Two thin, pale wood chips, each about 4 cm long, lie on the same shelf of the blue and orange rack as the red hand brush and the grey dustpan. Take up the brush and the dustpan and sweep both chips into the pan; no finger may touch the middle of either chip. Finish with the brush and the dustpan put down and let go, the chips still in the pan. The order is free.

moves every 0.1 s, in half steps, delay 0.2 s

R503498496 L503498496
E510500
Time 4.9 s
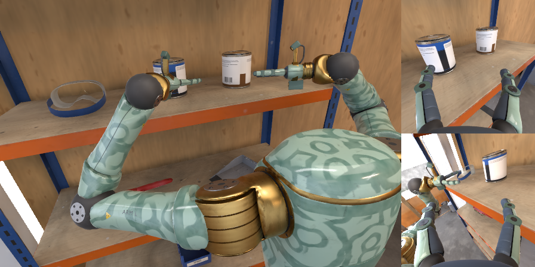C527 R533530382405507529530525592083t500451596i500549597e617564395 L484530388530507595594514469083t500550596i500451597e441578329

E535499
R500500498 L500500498 E566498
E588498
E590498
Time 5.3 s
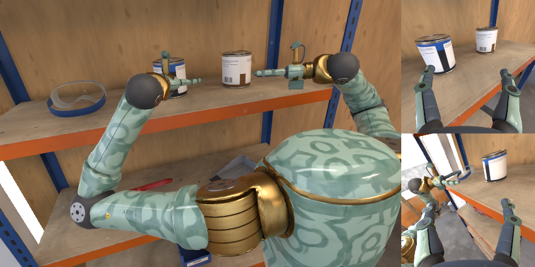C527 R533530382405507529530525592083t500451596i500549597e618564395 L484530388530507595594514469083t500550596i500451597e441578329

E570498
hold
hold
hold
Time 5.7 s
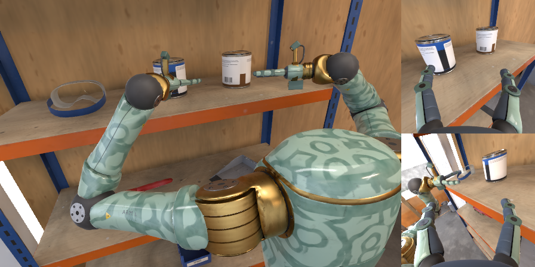C527 R532530382405507529530525592083t500451596i500549597e617564395 L484530388530507595594514469083t500550596i500451597e441579329

hold
L502498497
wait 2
R504506498503500490500t500508500i500488500 L512496479491502495500t500491500i500512500
R507514501505498478500t500512500 L522494459479502491500t500488500
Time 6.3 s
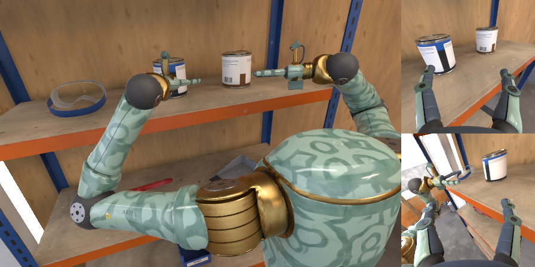C527 R532530382405507529530525592083t500451596i500549597e617564395 L484530388530507595594514469083t500550596i500451597e441578329

R513520500506496467500t500511499i500490499 L535494436464502487500t500490500i500509500
R516526502508494458500t500509501i500487501 L546498419453500486500t500490501i500514501
R520530503510490452500t500498500i500499500 L551506416447494486500t500501500i500502500
R523532503510486452500t500498500 L552514424447488486500t500502499
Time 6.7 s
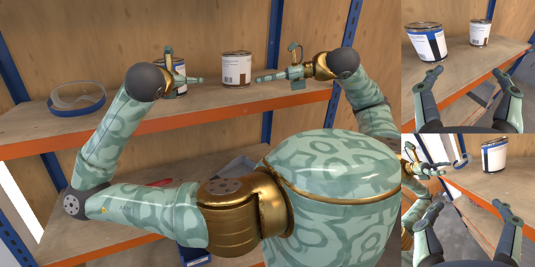C527 R534534383408528527532513594060t500464597i500535597e619560394 L491529376533527590594498466061t500536597i500465598e440568329

R523534506511484453500t500499499i500504499 L556520445448480485500t500500499i500501499e518420519
R521536509512484456500t500513500i500480497 L558524465453474486500t500484500i500525496e524420519
R517532508510488465500t500501500i500501500 L549522483464474487500t500499500i500498500e521436512
R512524507507492475500 L535516494475478490500i500491500e518454506
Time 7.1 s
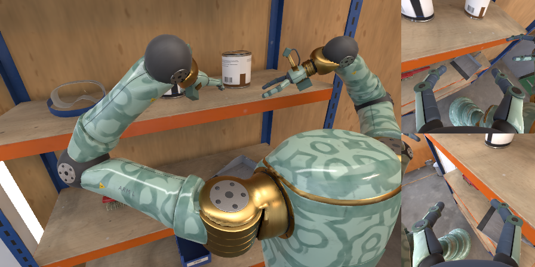C527 R539543385420556521523496597055t500465597i500531597e618558394 L502534364526556578596478484049t500533597i500472597e443550332

R506514502504496485500 L520508498487488494500e510476503
Ri500505499
R500498497
hold
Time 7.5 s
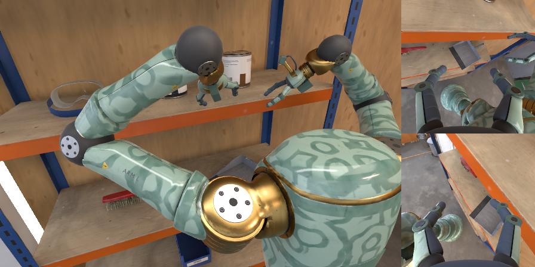C527 R541546386427565520518490598061t500463597i500535597e618558394 L507537363521565574596473497061t500536597i500465597e446544333

hold
hold
L502498497
R501498496
L501498496
L501498496
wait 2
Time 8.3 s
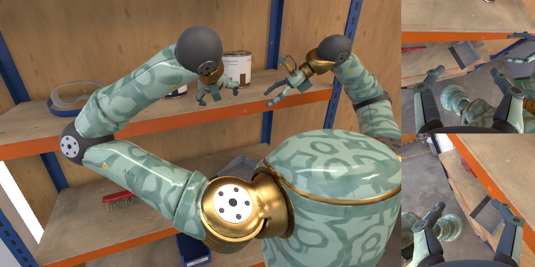C527 R541546386427565520518490598062t500463597i500536597e618558394 L507537363521564574596472497062t500536597i500464597e446544333

R502502497 L502502497
R502512497e495520503 L502512497e503516512
R501526498e488538509 L501526498e504534518
R500540500e488550509 L500540500e504546518
R500550497e492556507 L500550497e500552513
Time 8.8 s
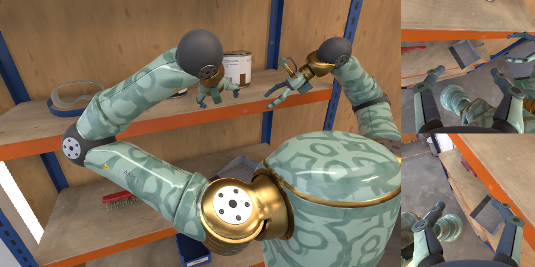C527 R541549386427565520518490598062t500463597i500536597e617562395 L507540363521564574596473497062t500536597i500464597e446547335

R501552496e495556506 L501552496e499552512
R502542497e495548506 L501542496e500544510
R502530497e493538505 L502532497e501536508
R500532497e493538505 L501532498e502536507
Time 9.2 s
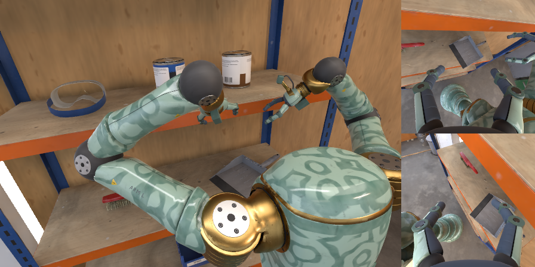C527 R541560386427565520518490598062t500463597i500536597e616573396 L507550363521564574596472497062t500536597i500464597e446557337

R500534497e493540505 L501534498e502538507
R501538498e496544505 L501538498e501542508
R501538498e496544505 L501538496e501542508
R501538496e493544505 L501538496e501542508
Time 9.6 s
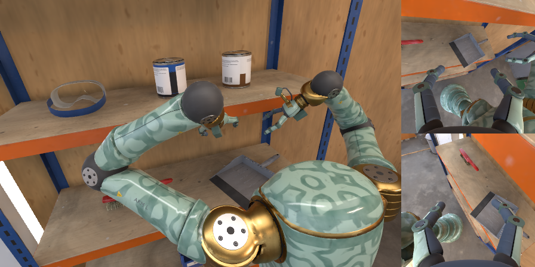C527 R541568386427565520518490598062t500463597i500536597e614581397 L507558363521564574596472497062t500536597i500464597e447565339

R501538496e492544507 L502538497e503542510
R501538498e492546507 L501538498e504542511
R501530498e489540507 L500530497e504538511
R501518496e489526507 L501518496e505526509
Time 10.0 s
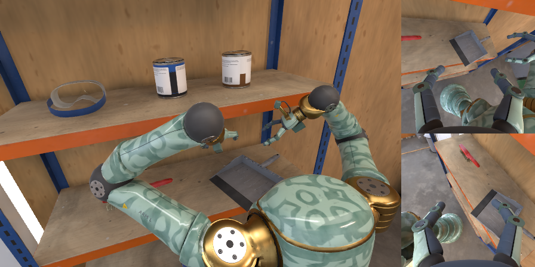C527 R541576386427565520518490598062t500463597i500536597e613591398 L507567363521564574596473497062t500536597i500464597e447574341

Re493512505 Le503510505
hold
hold
hold
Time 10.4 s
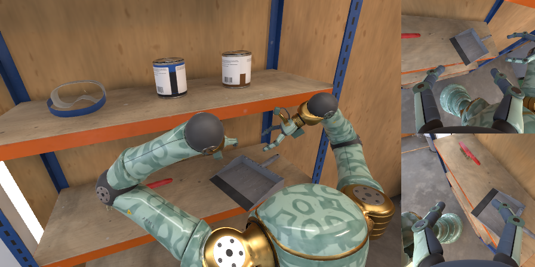C527 R541578386427565520518490598062t500463597i500536597e612594399 L507569363521564574596473497062t500536597i500464597e448577342

hold
E499495
E497474
E493444
E490419
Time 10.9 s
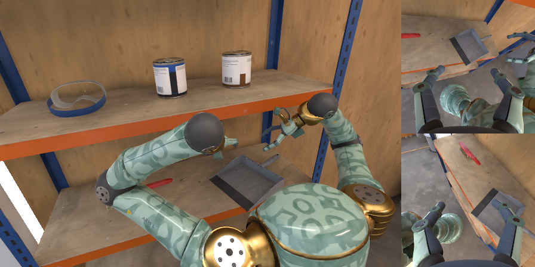C527 R541579386427565520518490598062t500463597i500536597e612594399 L507569363521564574596473497062t500536597i500464597e448577342

E489413
E492431
hold
hold
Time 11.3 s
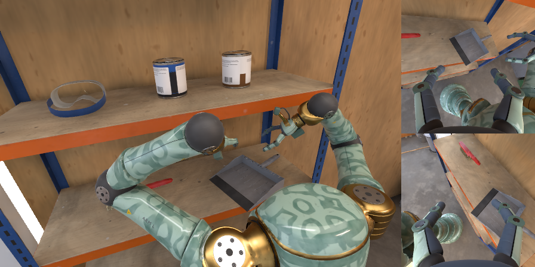C527 R541579386427565520518490598062t500463597i500536597e612594399 L507569363521564574596473497062t500536597i500464597e448577342

hold
hold
hold
hold
hold
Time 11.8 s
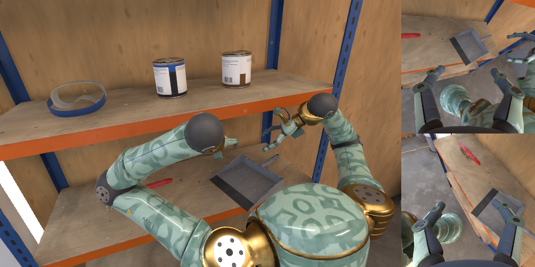C527 R541579386427565520518490598062t500463597i500536597e612594399 L507569363521564574596473497062t500536597i500464597e448577342

R504514505506504492500 L517510507490490493500e507492505
R506532516513508482500 L532526520480478486500e513480506
R509548533517510473500 L541548539474462482500e519472511
R509558546520510468500 L541566556472448478500e525472520
R511562554521508463500e511508495 L525578569477444481500e525490530
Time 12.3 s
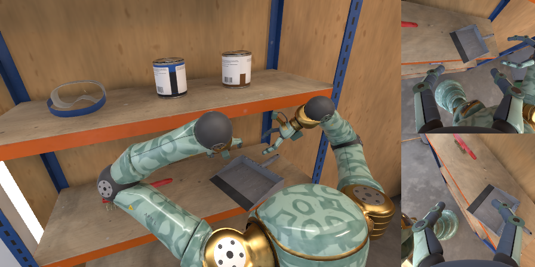C527 R542585390436572529521481596062t500463597i500536597e612594399 L512575368516572568592465516062t500536597i500464597e450573343

R511562557521506461500e513502495 L507586573482444487500e521510539
R511560557518502461500e507508497 L486590571487448491500e512514525
R511560557516496460500e504506498 L471588568492452494500e501544533
R515562552514494459500e508502499 L458586563494456498500
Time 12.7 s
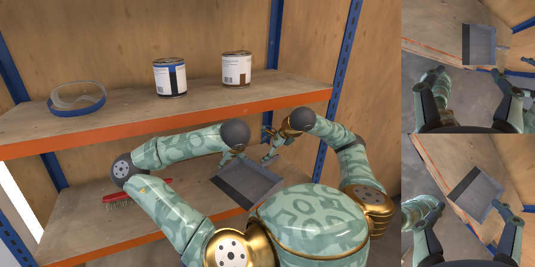C527 R545599403459581542517461591062t500463597i500536597e614596398 L514593384498580560573461556062t500536597i500464597e454573349

R521564549513490460500 L447586561493458503500
R529562545512486459500 L435578554492458504500
R536558545510482455500 L427570551489460505500
R541552549506478457500 L419562553485462507500
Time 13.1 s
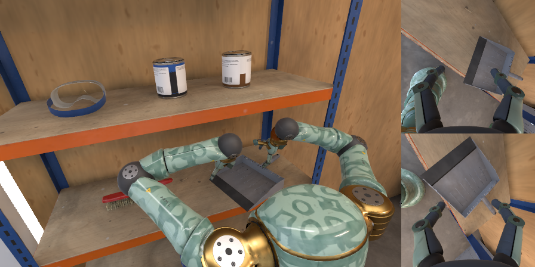C527 R550613414482586548496451587062t500463597i500536597e616598397 L503612397479583551551465578062t500536597i500464597e453585354

R545548554499476460500 L411554552485460507500
R542540562491478464500 L406540553484460506500
R535534569486482468500 L402528556484460506500e506504509
R527528576483484468500 L399516556484458506500e517502522
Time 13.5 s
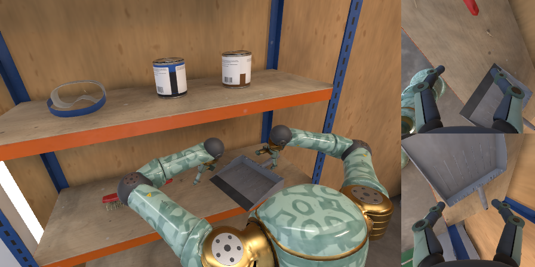C527 R559623427500589546468457584062t500463597i500536597e619601396 L484624409463587533527476593062t500536597i500464597e452592354

R521522578480486469500 L396508554484456506500e525502530
R511516581477486467500 L390504547480452508500
R505508579474486464500e422470531 L392498539480450511500
R503500566478488469500e424460525 L411494522483456510500
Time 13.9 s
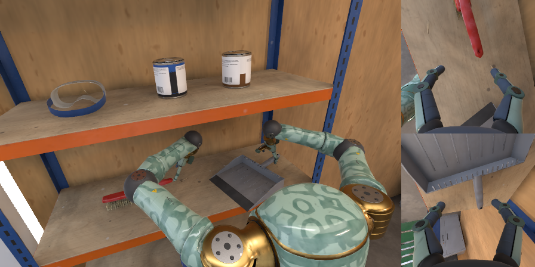C527 R564629444518593533451480585062t500463597i500536597e611601400 L461627421452588506495491599062t500536597i500464597e456592360

R502494543483492478500e437472517 L435492505487466508500
R502494518491496489500e461488509 L466492496492480504500
R502496504498498496500e482496504
Re490500503
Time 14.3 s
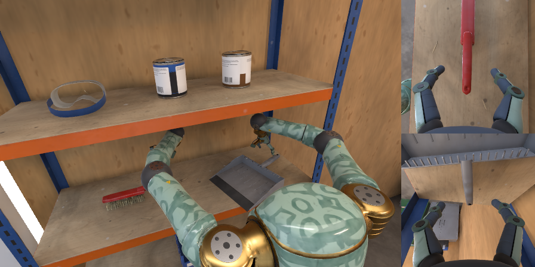C527 R564629454532592522444500583062t500463597i500536597e599594403 L446626424449584484471500596062t500536597i500464597e464591366

hold
hold
hold
R502514497t500512500i500487500 L496516495t500487500i500511500
R504534498t500513500 L492532494499500502500
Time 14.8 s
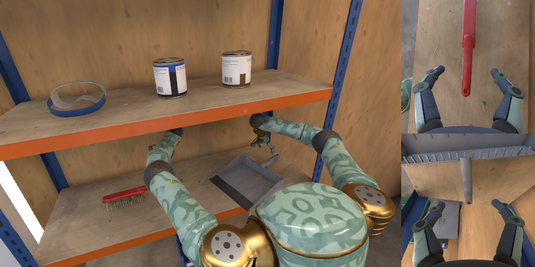C527 R565629454532592522443500582062t500463597i500536597e599594403 L446626424449584484471500596062t500536597i500464597e465591367

R507550500i500488500 L489548492i500511500
R509558501i500488500 L487556491i500511500
R509554501t500502500i500488500 L485554490502500501500t500498500i500512500
R509546501t500504500i500495500 L487546491t500494500i500511500
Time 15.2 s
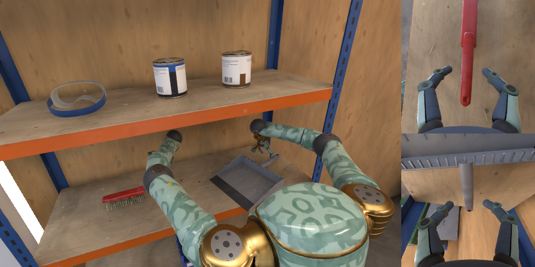C527 R566639455532592522443500582035t500476597i500522597e600599403 L444635423448584483470501596036t500524597i500476597e463596366

R507536500t500511500i500495500 L490536493t500492500i500506500
R504526501t500511497i500487495 L495526494t500495500i500504500
R503514500t500522490i500468482 L498512496t500495500
Rt500523487i500467477 Lt500494498i500511496
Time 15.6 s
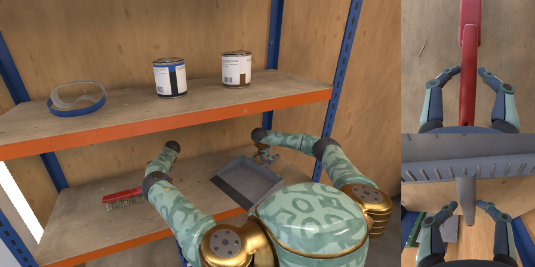C527 R567647456532592522443500582019t500484596i500514596e600603403 L441644422448584484470500596021t500517597i500485597e462600365

Rt500523487 Lt500488495i500521490
Rt500524487i500468477 Lt500485493i500524487
Rt500523487 Lt500487495i500521490
Lt500486494i500522489
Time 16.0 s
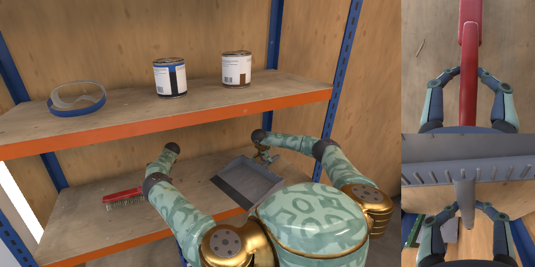C527 R567648456532592522443500582016t500485595i500512595e600603403 L441644422448584484470500596017t500515596i500488596e462601366

Lt500485494i500523489
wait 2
R488498486 L502488497498500506500i500521489
R469496475499502502500 L502476497496500512500t500486494i500520490
R449496464493502510500 L502464497493500520500t500487495i500519491
R440496457486504520500 L503454495493500524500
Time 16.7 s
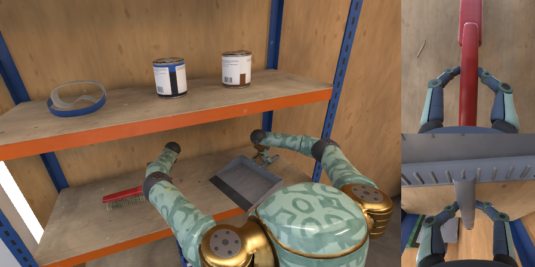C527 R564648454532592522444500583016t500485595i500512595e599603403 L441642422444581483470500596017t500515596i500488597e463600366

R446496462480504528500 L505450496492500526500t500488495
R459496471479504534500 L505450496492500526500i500518492
R472496480476504537500 L505452493494506523500
R482496485475502539500 L504456488496514517500
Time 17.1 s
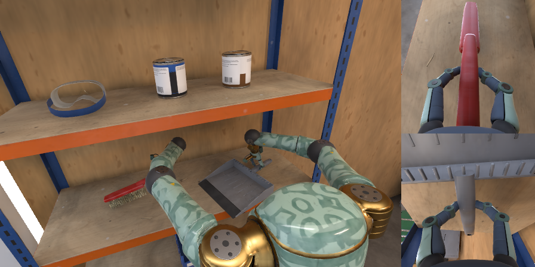C527 R552648447514599509446500584016t500485595i500512595e597604404 L441632422430568478470500595017t500516596i500488597e466596368

R486496488475502539500 L501468481498520506500t500487495i500519491
R487498491478502538500 L502478477500524497500
R489498492478502538500 L505484469502528494500
R491498491475502539500 L507486463502528494500
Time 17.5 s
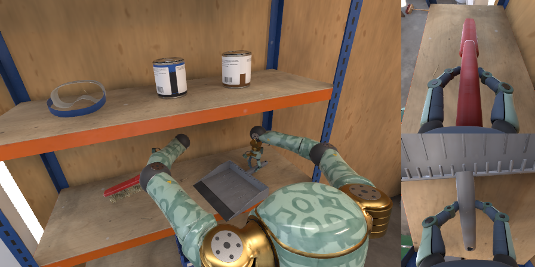C527 R548648444485598491448500585016t500485595i500512595e600608403 L442625420424564487484501599017t500516596i500488597e460591363

R493492493475502539500t500522488i500468477 L507486456500528493500
R495482494479502537500 L510488451499528494500
R496454495485500528500 L512488445499528494500
R501426496489500519500 L512488442499528494500
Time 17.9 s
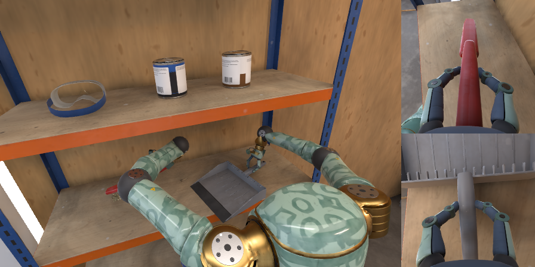C527 R546646443458587475449500586016t500485595i500512595e601611402 L443623411427568503505500600017t500516596i500488597e450588351

R502412497490500515500 L512490438499526494500
R502410497491500513500 L515488434501526496500
R502412497494500513500 L516490433498528496500
R497416498495502511500 L517490431498528496500
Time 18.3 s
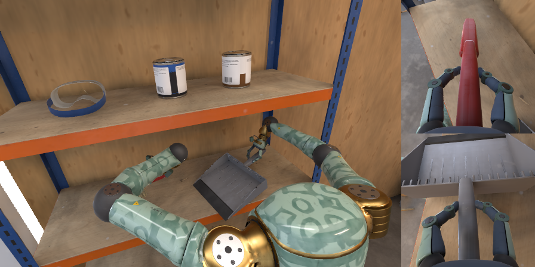C527 R545629443448579469449500586016t500485595i500512595e601606403 L446621399433572518525500597017t500516596i500488597e442588336

R469442495495514507500 L517490431498526496500
R450472499497524505500 L516490433500524497500
R480490532499530504500 L514492432500524497500
R524496566500532503500 L516492433498522496500
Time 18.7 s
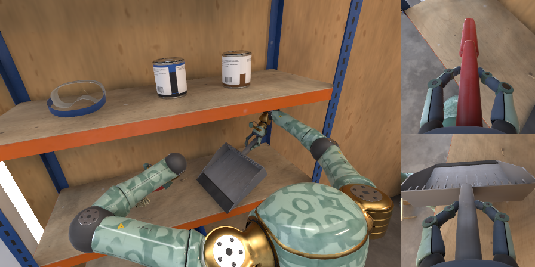C527 R539617443441575471457500590016t500485595i500512596e598602404 L449620384440574529544500590017t500516596i500488597e438591321

R543498567500526500500 L515492444497518498500
R535498547500516500500 L512494462498514499500
R520498524 L507496480
L503496492502502501500
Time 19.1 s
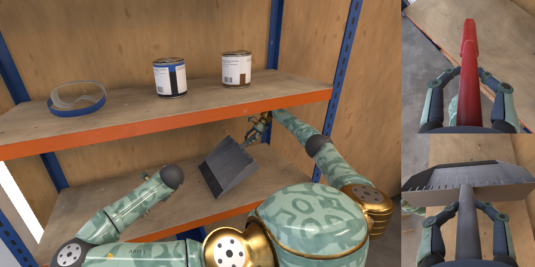C527 R545616456437575483474500597016t500485595i500512596e592598405 L451619373446576536556500583017t500516596i500488597e437594307

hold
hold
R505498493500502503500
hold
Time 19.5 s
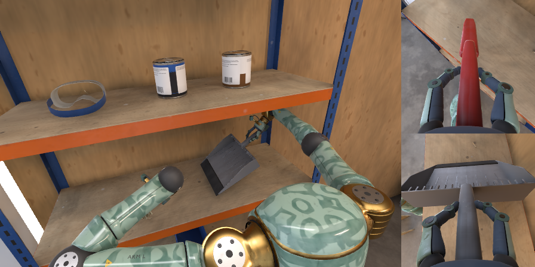C527 R545616457437576483475500597016t500485595i500512596e591597405 L452619372447576537557500582017t500516596i500488597e437595306

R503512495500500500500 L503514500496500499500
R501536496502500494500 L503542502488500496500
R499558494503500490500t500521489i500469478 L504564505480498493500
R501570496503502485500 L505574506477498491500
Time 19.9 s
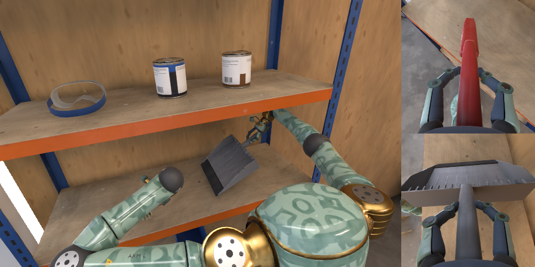C527 R545620457438577484475500597016t500485595i500512596e592599405 L452623373448579533557503582017t500516596i500488597e437595308

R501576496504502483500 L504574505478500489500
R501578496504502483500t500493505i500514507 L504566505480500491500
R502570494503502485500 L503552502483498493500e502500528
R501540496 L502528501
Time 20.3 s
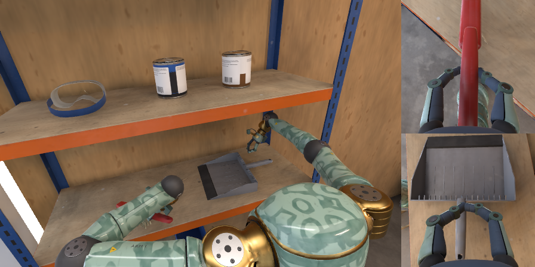C527 R545636457447584487476500597000t500493593i500500591e593606404 L452639374454586519557512581017t500516596i500488597e437597314

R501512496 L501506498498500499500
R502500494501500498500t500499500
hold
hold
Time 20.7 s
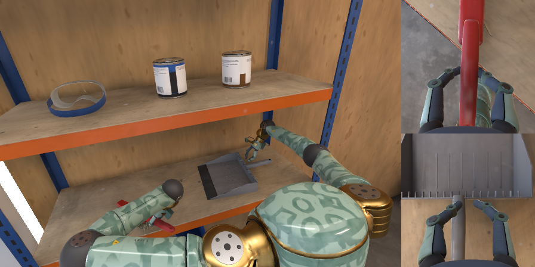C527 R545642457451586488477500597015t500487597i500512597e593608404 L452643374455588516557515581017t500516596i500488597e437597315

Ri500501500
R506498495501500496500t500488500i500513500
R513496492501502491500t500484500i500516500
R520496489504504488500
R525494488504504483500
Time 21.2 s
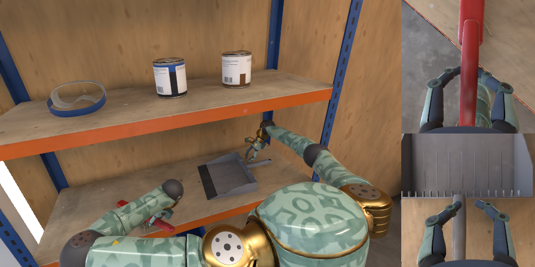C527 R546642456453587489477500597027t500480597i500519597e594607404 L452643374455588516557514581017t500516596i500488597e437597315

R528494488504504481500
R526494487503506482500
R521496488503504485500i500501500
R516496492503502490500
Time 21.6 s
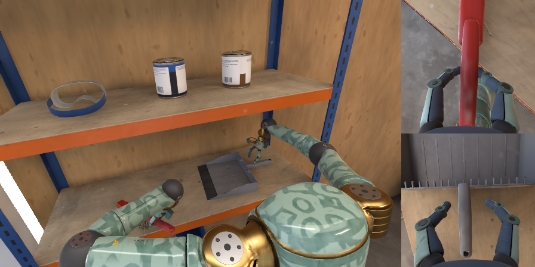C527 R551641455464593492480500598047t500471597i500528597e600606403 L452643374455588516557514581017t500516596i500488597e437597315

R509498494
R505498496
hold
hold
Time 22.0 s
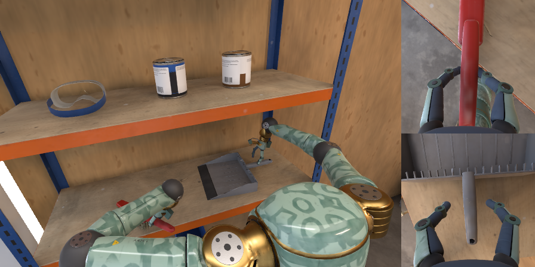C527 R554641454470595494482500598047t500471597i500529597e601605403 L452643374455588516557514581017t500516596i500488597e437597315

R497516498t500505500i500494500
R494532498503502500500t500511500i500488500
R497534498t500512500i500488500
R500524497500500500500t500510500i500490500
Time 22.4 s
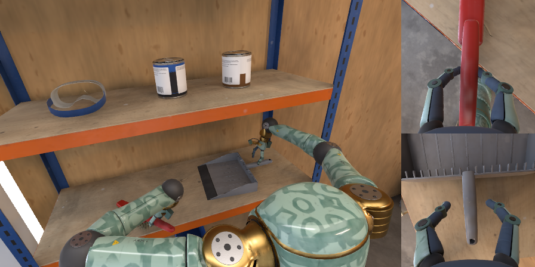C527 R553643454469595494482500598042t500473597i500526597e601607403 L452643374455588516557514581017t500516596i500488597e437597315

R500512497t500511497i500484495
Rt500504500i500495500
Rt500510496i500486494
Rt500518492i500476488
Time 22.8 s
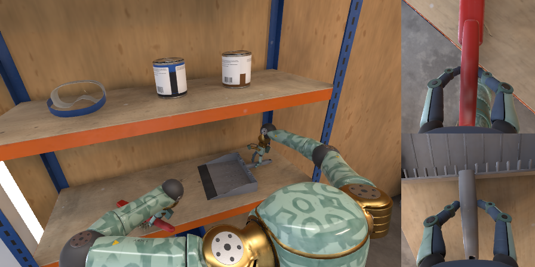C527 R553648454470595495483500598018t500485596i500515596e600608403 L452643374455588516557514581017t500516596i500488597e437597315

Rt500521489i500471483
Rt500519490i500473484
Ri500473485
Rt500518491
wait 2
R502496497 L501506498498500499500
R501494498 L503512502495500497500
R501494498 L512508518
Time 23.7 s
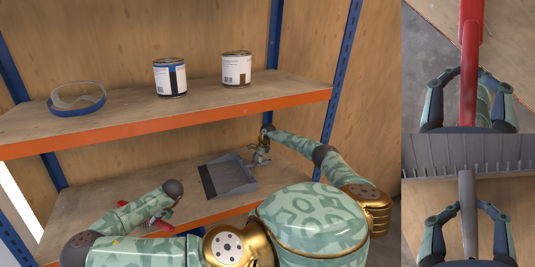C527 R552648454470595495482500598016t500487596i500514596e601608403 L452643374455588516557514581017t500516596i500488597e437597316

L522500538498502499500
L532500555500506500500
L538498564500510500500t500485494
L541498566500512500500
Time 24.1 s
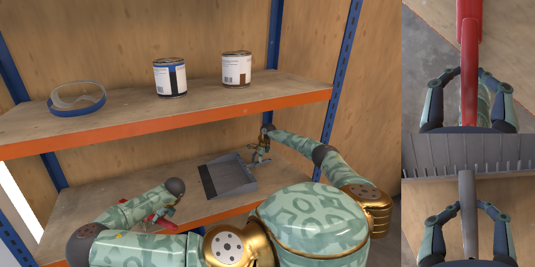C527 R552647454470595495482500598016t500487596i500514596e600608403 L455644380456589514558516580017t500516596i500488596e438596326

L543498564500514500500t500484493i500519492
L542498559503516500500
L541498553503520500500
L541498549500524500500
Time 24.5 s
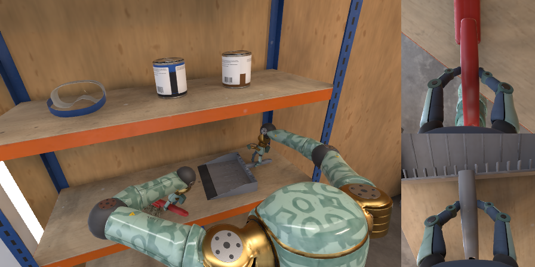C527 R552647454470595495482500598016t500487596i500514596e600608403 L464644395458589518565516574017t500516596i500488596e443595340

L544498546500526500500e529490545
L543498540500526500500e526490540
L541498536501530498500
L540498531501532498500
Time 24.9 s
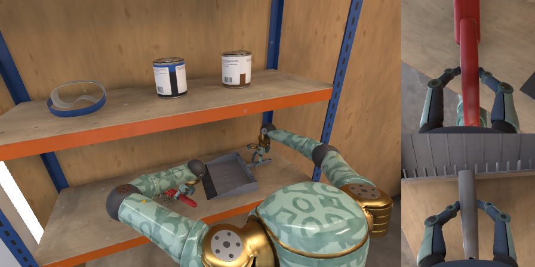C527 R553647454470595495482500598016t500487596i500514596e601608403 L473644406461589525577516562017t500516596i500488596e448593350

L540498526500536500500
L539498521500540500500t500485494i500518492
L542498517501540498500
L564500516501540498500
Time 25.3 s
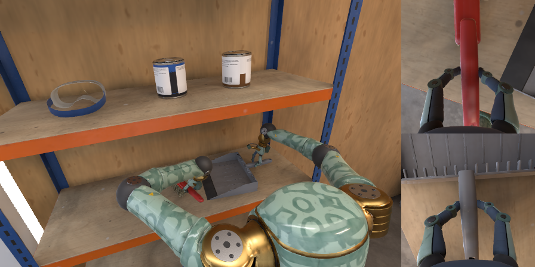C527 R553647454470595495482500598016t500487596i500514596e601608403 L482644413469589534590516541017t500516596i500488596e451594354

L592498519500536500500
L621492522500522500500
L636486523500508500500
L609488516
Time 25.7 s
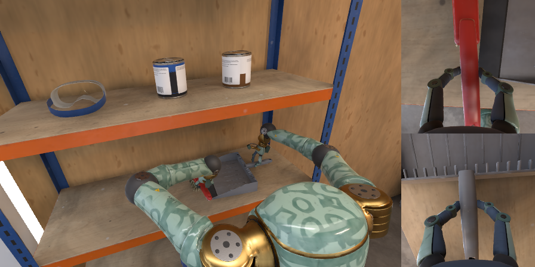C527 R552647454470595495482500598016t500487596i500514596e601608403 L498644417479589541598516515017t500516596i500488596e460594364

R501496496 L567492509
L528484502504502498500t500484493
L504468498510502497500
L495448494514502498500e490472490
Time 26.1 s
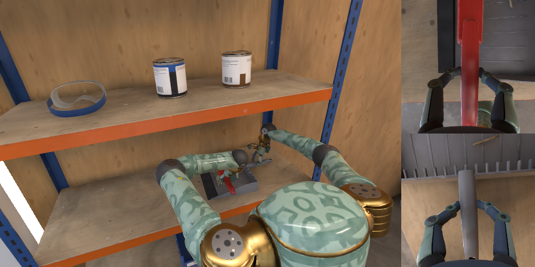C527 R553648454469595495482500598016t500487596i500514596e601608403 L519642421480589542598516514017t500516596i500488596e472593372

L495434494517502497500e488462486
L496428495520502497500
L495428494520502497500t500486494
L490428493520502497500
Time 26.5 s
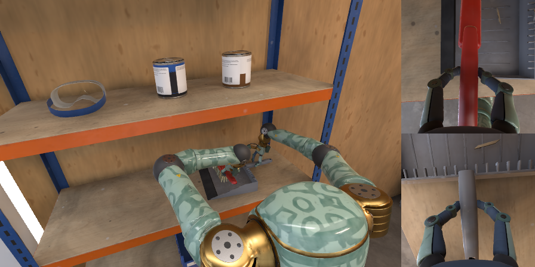C527 R553647454470595495482500598016t500487596i500514596e601608403 L518631421483584551598512513017t500515596i500488597e470586369

L479434492519502494500
L455454488514500490500
L433476484510500490500
L434490485504500491500
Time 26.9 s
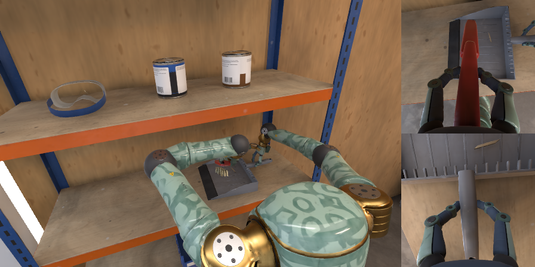C527 R553647454469595495482500598016t500487596i500514596e601608403 L515617420486577562599507513017t500515596i500488597e463582363

L450496487502500494500
L474498492502500497500t500487495
hold
hold
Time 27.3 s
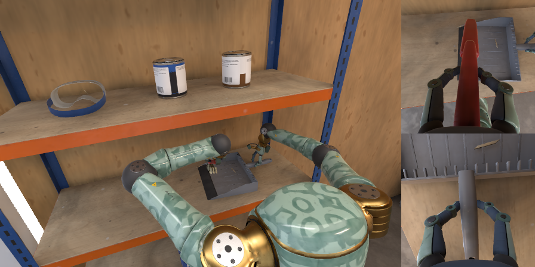C527 R553647454470595495482500598016t500487596i500514596e601608403 L503615418491576564599500514017t500515596i500487597e454584355

hold
hold
hold
hold
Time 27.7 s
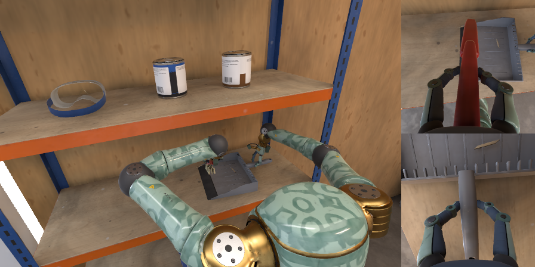C527 R553647454470595495482500598016t500487596i500514596e601608403 L502615418491576564599500514017t500515596i500487597e454584355

R501496496
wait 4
R503498490501504496500 L484498506503504500500
R505498482501508488500 L465500515503510500500
R510498475502512484500 L447504523504518501500
R512496472502516480500 L434506531506522499500
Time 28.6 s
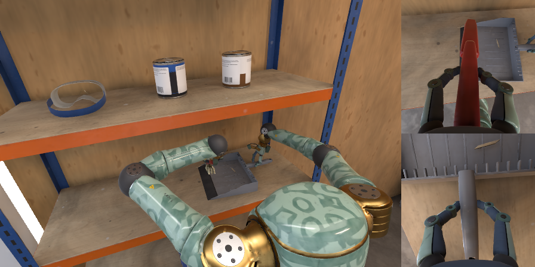C527 R553647453472596496484500599016t500487596i500514596e602608402 L500615419492576565599500512017t500515596i500487597e452585353

R512496472502522480500 L426506536506524499500t500488495i500518492
R508498474500524483500 L425506537506524499500
R505498479500526490500 L426504536507524500500
R502496484501530496500 L426504536507524500500
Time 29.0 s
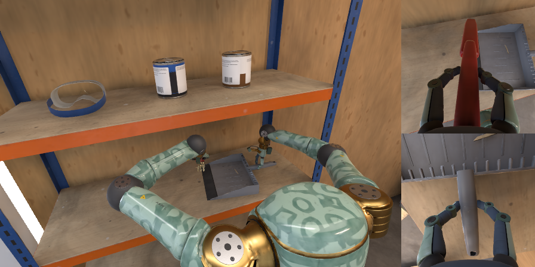C527 R556647448485599500498500600016t500487596i500514596e606607401 L486617427504574567600499495017t500515596i500487597e446590346

R502496487500532497500 L427506537506524502500
R501498488498530499500 L430506536506522502500
R500498490500524500500 L443504528506520499500
R500498493500518500500 L460500518506514499500
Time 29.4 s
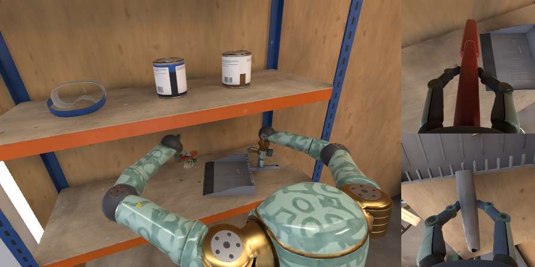C527 R556647445489599502519500598016t500487596i500514596e608606401 L470619435515572568598500478017t500515596i500487597e445594346

L480498508504508501500
R501496496
hold
L502496497500500500500
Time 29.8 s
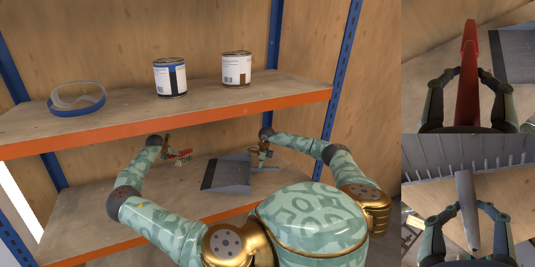C527 R556647444490599503529501596016t500487596i500514596e608607401 L462620439521570568595500470017t500515596i500487597e446596347

hold
hold
L502498497
hold
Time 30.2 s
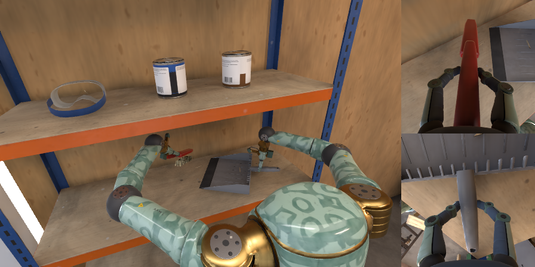C527 R556647444489599503529501596016t500487596i500514596e608606401 L463620439521571567595500470017t500515596i500487597e446596347

R501500498
hold
hold
L502496497
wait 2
L507526497498500506500e504500508
L512554496495498514500
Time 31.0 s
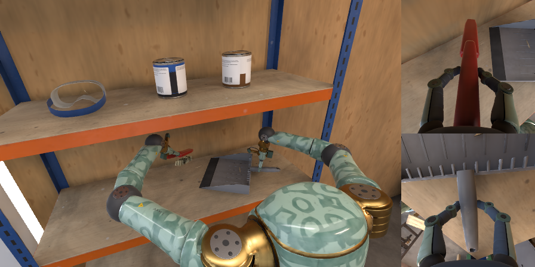C527 R556647444489599503529501596016t500487596i500514596e608607401 L463620439521571567595500470017t500515596i500487597e446596347

L513570495493496517500
L516572494493496517500
L513568495491498516500
L512558496494498513500
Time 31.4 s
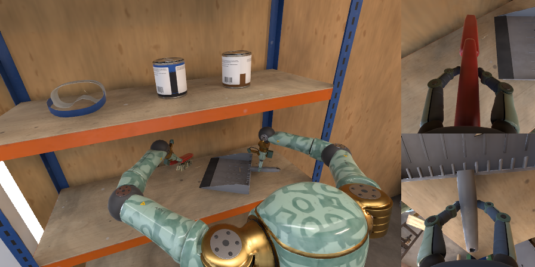C527 R556647444489599503529501596016t500487596i500514596e608607401 L465632439513575564595508471017t500515596i500487597e447598349

L510542497496498509500
L511526495497498508500
L530512496i500519491
L558502494499500502500
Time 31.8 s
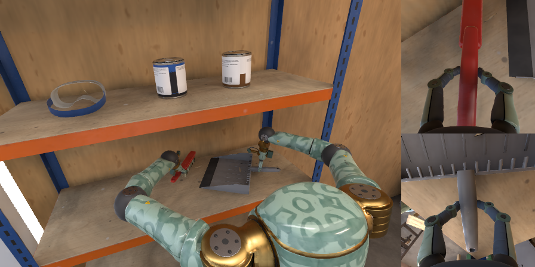C527 R556647444489599503529501596016t500487596i500514596e608607401 L467643439505579561595515472017t500515596i500487597e449600351

L600498483
L634496470t500486495i500520491
L648490460t500483493i500521490
L642486458t500482492i500522489
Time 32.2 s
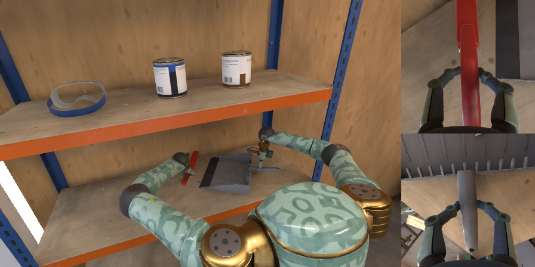C527 R556647444489599503529501596016t500487596i500514596e608607401 L483644437504580560595516472017t500516596i500488596e452600356

L606490467e540494541
L564492479t500483493e529494528
Re493496503 L527480490502502497500i500521490e511490508
L506462495505502493500
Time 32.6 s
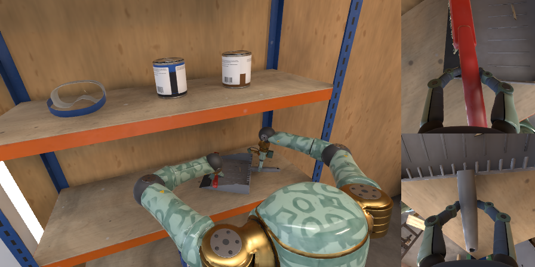C527 R556647444489599503529501596016t500487596i500514596e608607401 L509642430504579561595516473016t500516596i500489596e460598363

L496442495509502491500
L493426495511502488500
L492418497512502486500t500485494i500520491
L486420500511502488500i500519491
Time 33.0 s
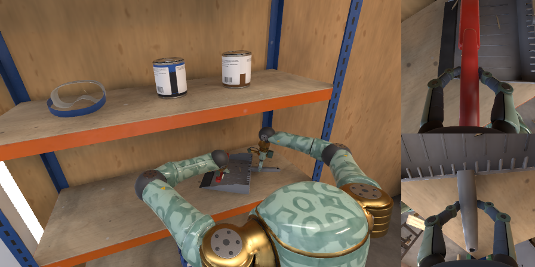C527 R556647444489599503529501596016t500487596i500514596e608606401 L511633429508576564595513472016t500516596i500488597e457594361

L460440508506500487500t500486495i500519492
L434462517505500486500t500487495i500518492
L431482515502500487500i500517493
L446492511501500491500t500489496i500516493
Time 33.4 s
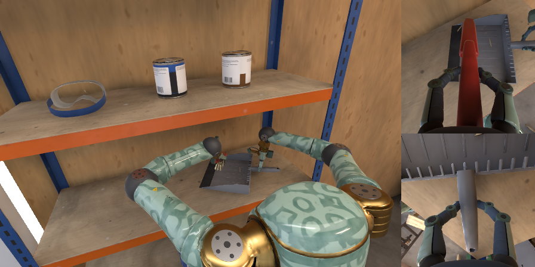C527 R556647444489599503529501596016t500487596i500514596e608606401 L505619430516572568596505472017t500516596i500488597e452591355

L471498506501500496500i500515494
Lt500490496i500514494
hold
Lt500491497i500513495
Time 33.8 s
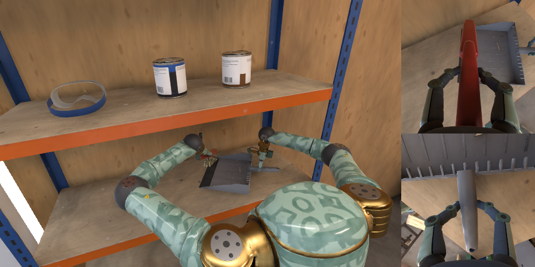C527 R556647444489599503529501596016t500487596i500514596e608606401 L495618433520571568596500472017t500516596i500487597e450593352

L498498496
L483498503t500490496
L464500513501502498500
L441502524
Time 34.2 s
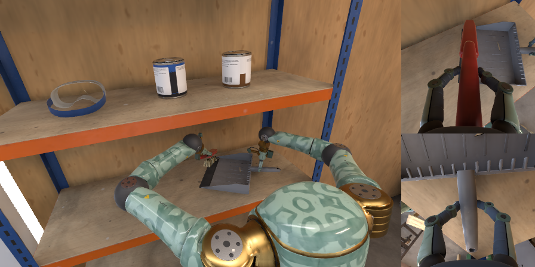C527 R556647444489599503529501596016t500487596i500514596e608606401 L494618434520571568596500472017t500516596i500487597e450593352

L428504530500502500500
L435504525502504501500i500514494
L453502518
L477500508
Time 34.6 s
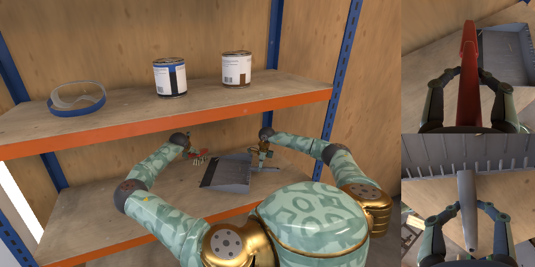C527 R556647444489599503529501596016t500487596i500514596e608606401 L480619440522571567595500469017t500516596i500487597e449595351

L494498501t500489496i500516493
hold
hold
L503524500498502503500
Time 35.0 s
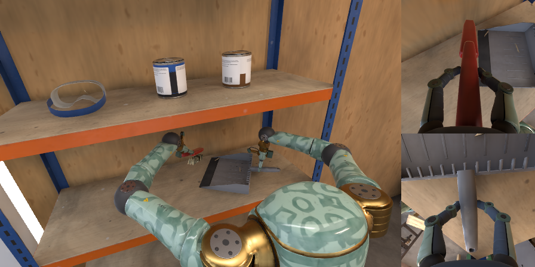C527 R556647444489599503529501596016t500487596i500514596e608606401 L477620441522571567595500469017t500516596i500487597e449596352

L506552502493506510500
L507568505491508513500e517516524
L508570506492508514500
L508566503492506511500
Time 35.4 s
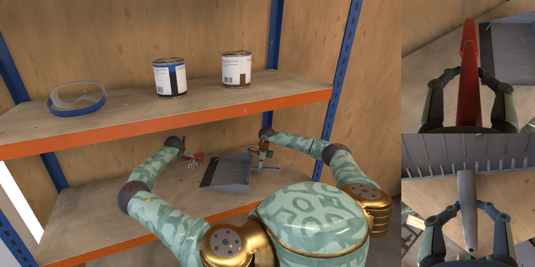C527 R556647444489599503529501596016t500487596i500514596e608606401 L478629442520575563594504466017t500516596i500487597e451598354

L506556502493506510500
L504540501494504508500
L508524499497504505500
L530508492
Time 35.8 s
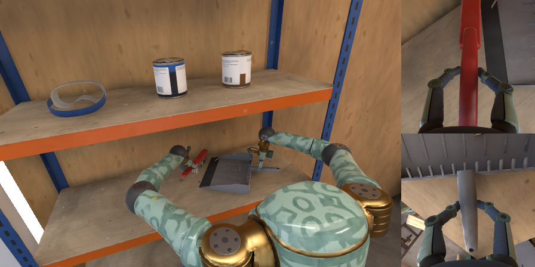C527 R556647444489599503529501596016t500487596i500514596e608606401 L479642444516580558592510461017t500516596i500487597e454602357

L559498486
L591488479
L613484472t500488495i500516493
L617490466t500487495i500516493
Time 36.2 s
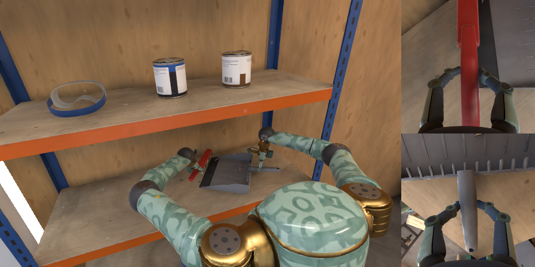C527 R556647444489599503529501596016t500487596i500514596e608606401 L491642441516580558591510460017t500516596i500488597e456601360

L603494465t500486494i500517493
L560482474501500498500t500483493i500519492
L516464484505500496500i500520491
L494444488509502491500
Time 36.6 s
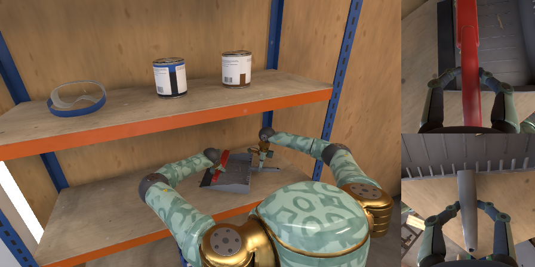C527 R556647444489599503529501596016t500487596i500514596e608606401 L511640435516580558591510460017t500516596i500488596e461599364

L488428486511502488500t500485494e479474481
L484420484513500489500t500487494i500519491e476470475
L476424483513498489500t500487495i500518492e473476469
L446446484509494491500t500488495i500517493e466486459
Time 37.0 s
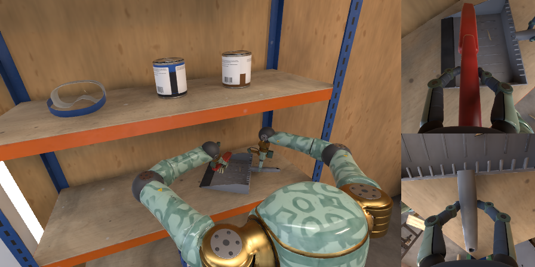C527 R556647444489599503529501596016t500487596i500514596e608607401 L509626433522574564592507461017t500515596i500488597e456594360

L415472482503490492500
L398490482502486494500
L395498482501484496500
L395500482501484496500i500517493
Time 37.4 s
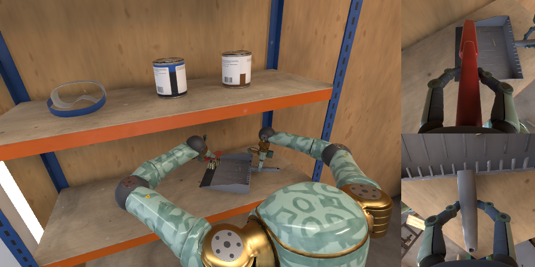C527 R556647444489599503529501596016t500487596i500514596e608606401 L493619430521571568594503467017t500515596i500487597e448593349

L399500483501484496500t500489496
L417500485500488497500i500516493
L439500489501490498500
L470498494
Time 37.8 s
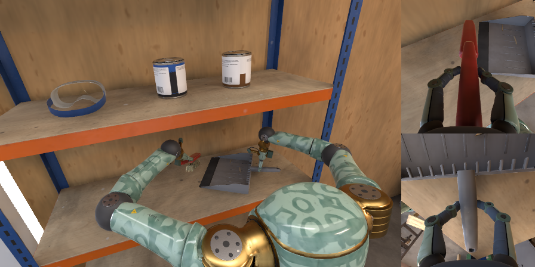C527 R556647444489599503529501596016t500487596i500514596e608606401 L472620427516571569597500478017t500515596i500487597e442595339

hold
L502496497500500500500
Li500515494
Lt500490496
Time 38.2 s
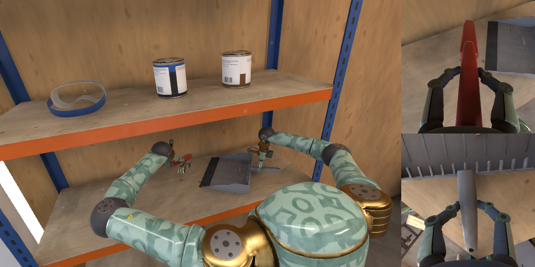C527 R556647444489599503529501596016t500487596i500514596e608606401 L468620427514571569598500480017t500515596i500487597e441596337

L501502498
R502498497 L501524498496500502500
L501548498489500502500
R501500498 L503562500485500504500t500489496i500516493e508510520
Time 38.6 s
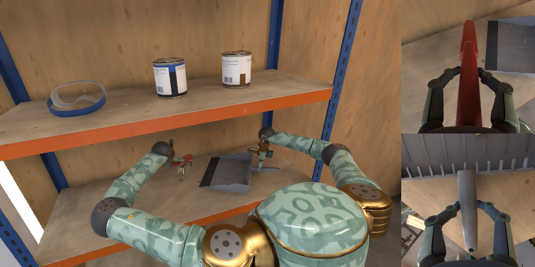C527 R556647444489599503529501596016t500487596i500514596e608606401 L468622427514572568598500480017t500516596i500487597e441596337

R501500498 L503566500485502504500e510510524
R501500498 L503562500485502504500
R502500497 L501554498488500504500
L501542498490500503500
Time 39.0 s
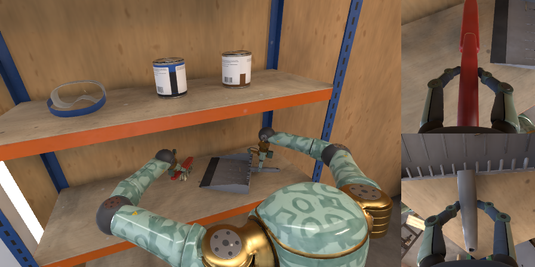C527 R556648444489599503529501596016t500487596i500514596e608607401 L468636427512580559598500479017t500515596i500487597e443599341

L501528498494500501500
L502516497496500499500
L501508498497500500500
hold
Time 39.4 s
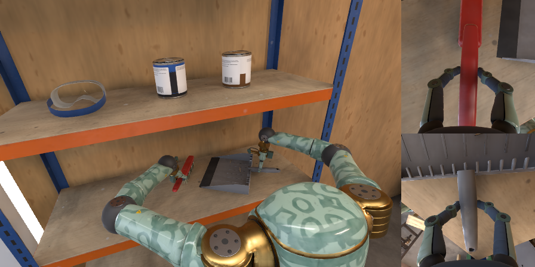C527 R556648444489599503529501596016t500487596i500514596e608607401 L468643427512583555598500479017t500515596i500487597e444601343

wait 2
Rt500509497i500485495 Lt500494498i500509497
Rt500499500i500499500 Lt500500499i500501500
Rt500498500i500502500 Lt500502500i500498500
Rt500496500i500504500 Lt500504500i500496500
Rt500490500i500510500 Lt500510500i500488499
Rt500486500i500515500 Lt500515500i500484499
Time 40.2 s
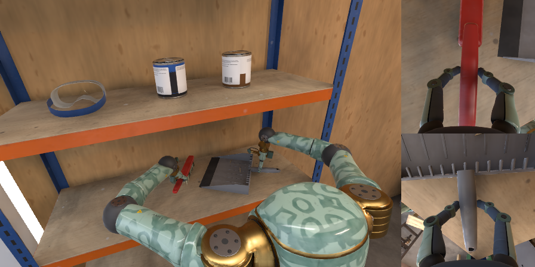C527 R556648444489599503529501596021t500484596i500516597e608607401 L468644427511583554598500479021t500518596i500486597e444601343

Ri500512500 Lt500510500
Ri500507500 Li500493500
hold
Li500499500
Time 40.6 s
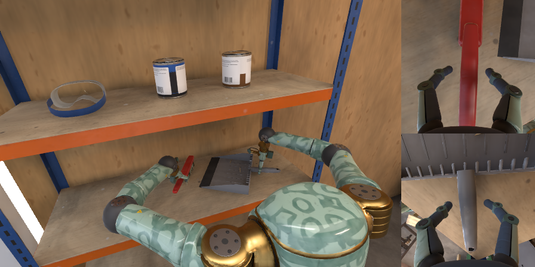C527 R556648444490599503529501596047t500471596i500529597e608607401 L468644427511583554598500479048t500531596i500471597e444601343

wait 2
R501492498 L501492496
R501482498 L500482493
R502466494502500501500 L499468487
R501450491 L497456483
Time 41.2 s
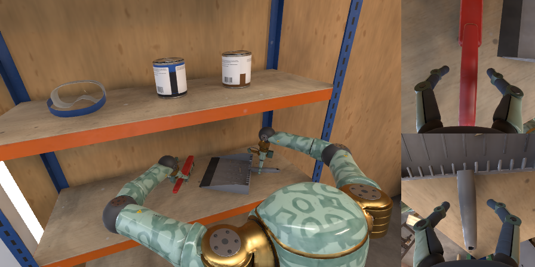C527 R556646444489599503529501596050t500470596i500530597e608606401 L468642427511583554598500479050t500531596i500470597e444600343

R496444478503500507500 L497448473
R486450454504500512500 L493446458
R480456435506500516500 L489448446497500500500
R478460428506500519500 L485452438
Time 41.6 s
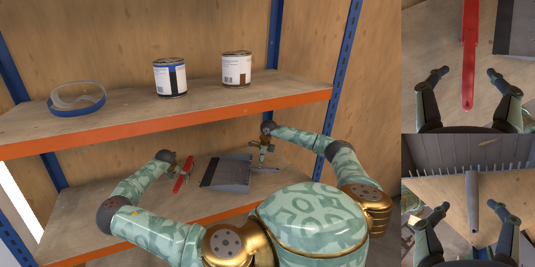C527 R554636439485599505529500596050t500470596i500530597e611603400 L467632421511583554598500479050t500531596i500470597e441597338

R479468436506500519500 L487458442
R483476448504500515500 L490468456
R489484468503500510500 L495480472
L499490487
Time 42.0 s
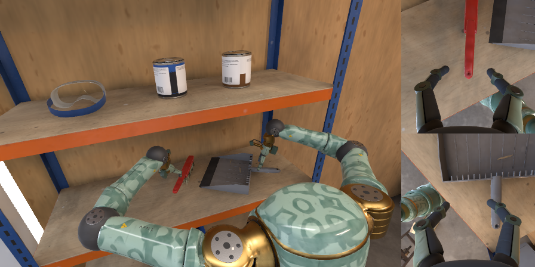C527 R550629426472596509529500596050t500470596i500530597e618602397 L464623410511584553598500479050t500531596i500470597e438595327

R501498496
hold
hold
R501498498
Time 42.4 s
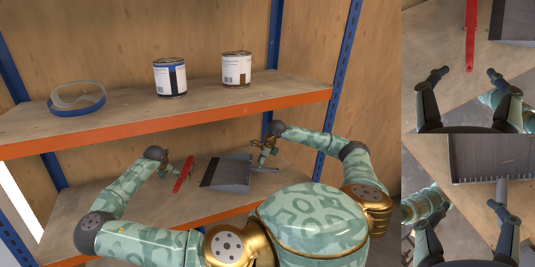C527 R549628425471595510529499596050t500470596i500530597e618602396 L463622409511584553598500479050t500531596i500470597e438594326

hold
hold
hold
hold
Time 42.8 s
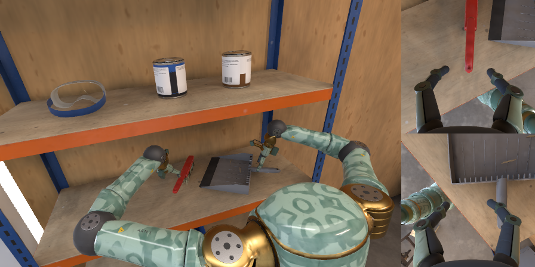C527 R549628425471595510529499596050t500470596i500530597e618602396 L463622409511584553598500479050t500531596i500470597e438594326

hold
hold
hold
hold
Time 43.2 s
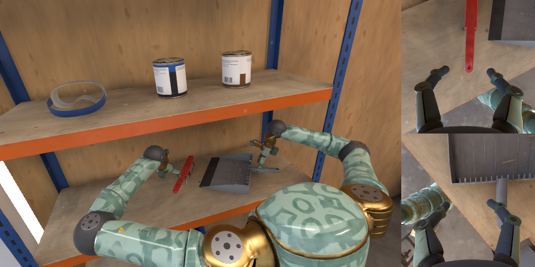C527 R549628425471595510529499596050t500470596i500530597e618602396 L463622409511584553598500479050t500531596i500470597e438594326

done
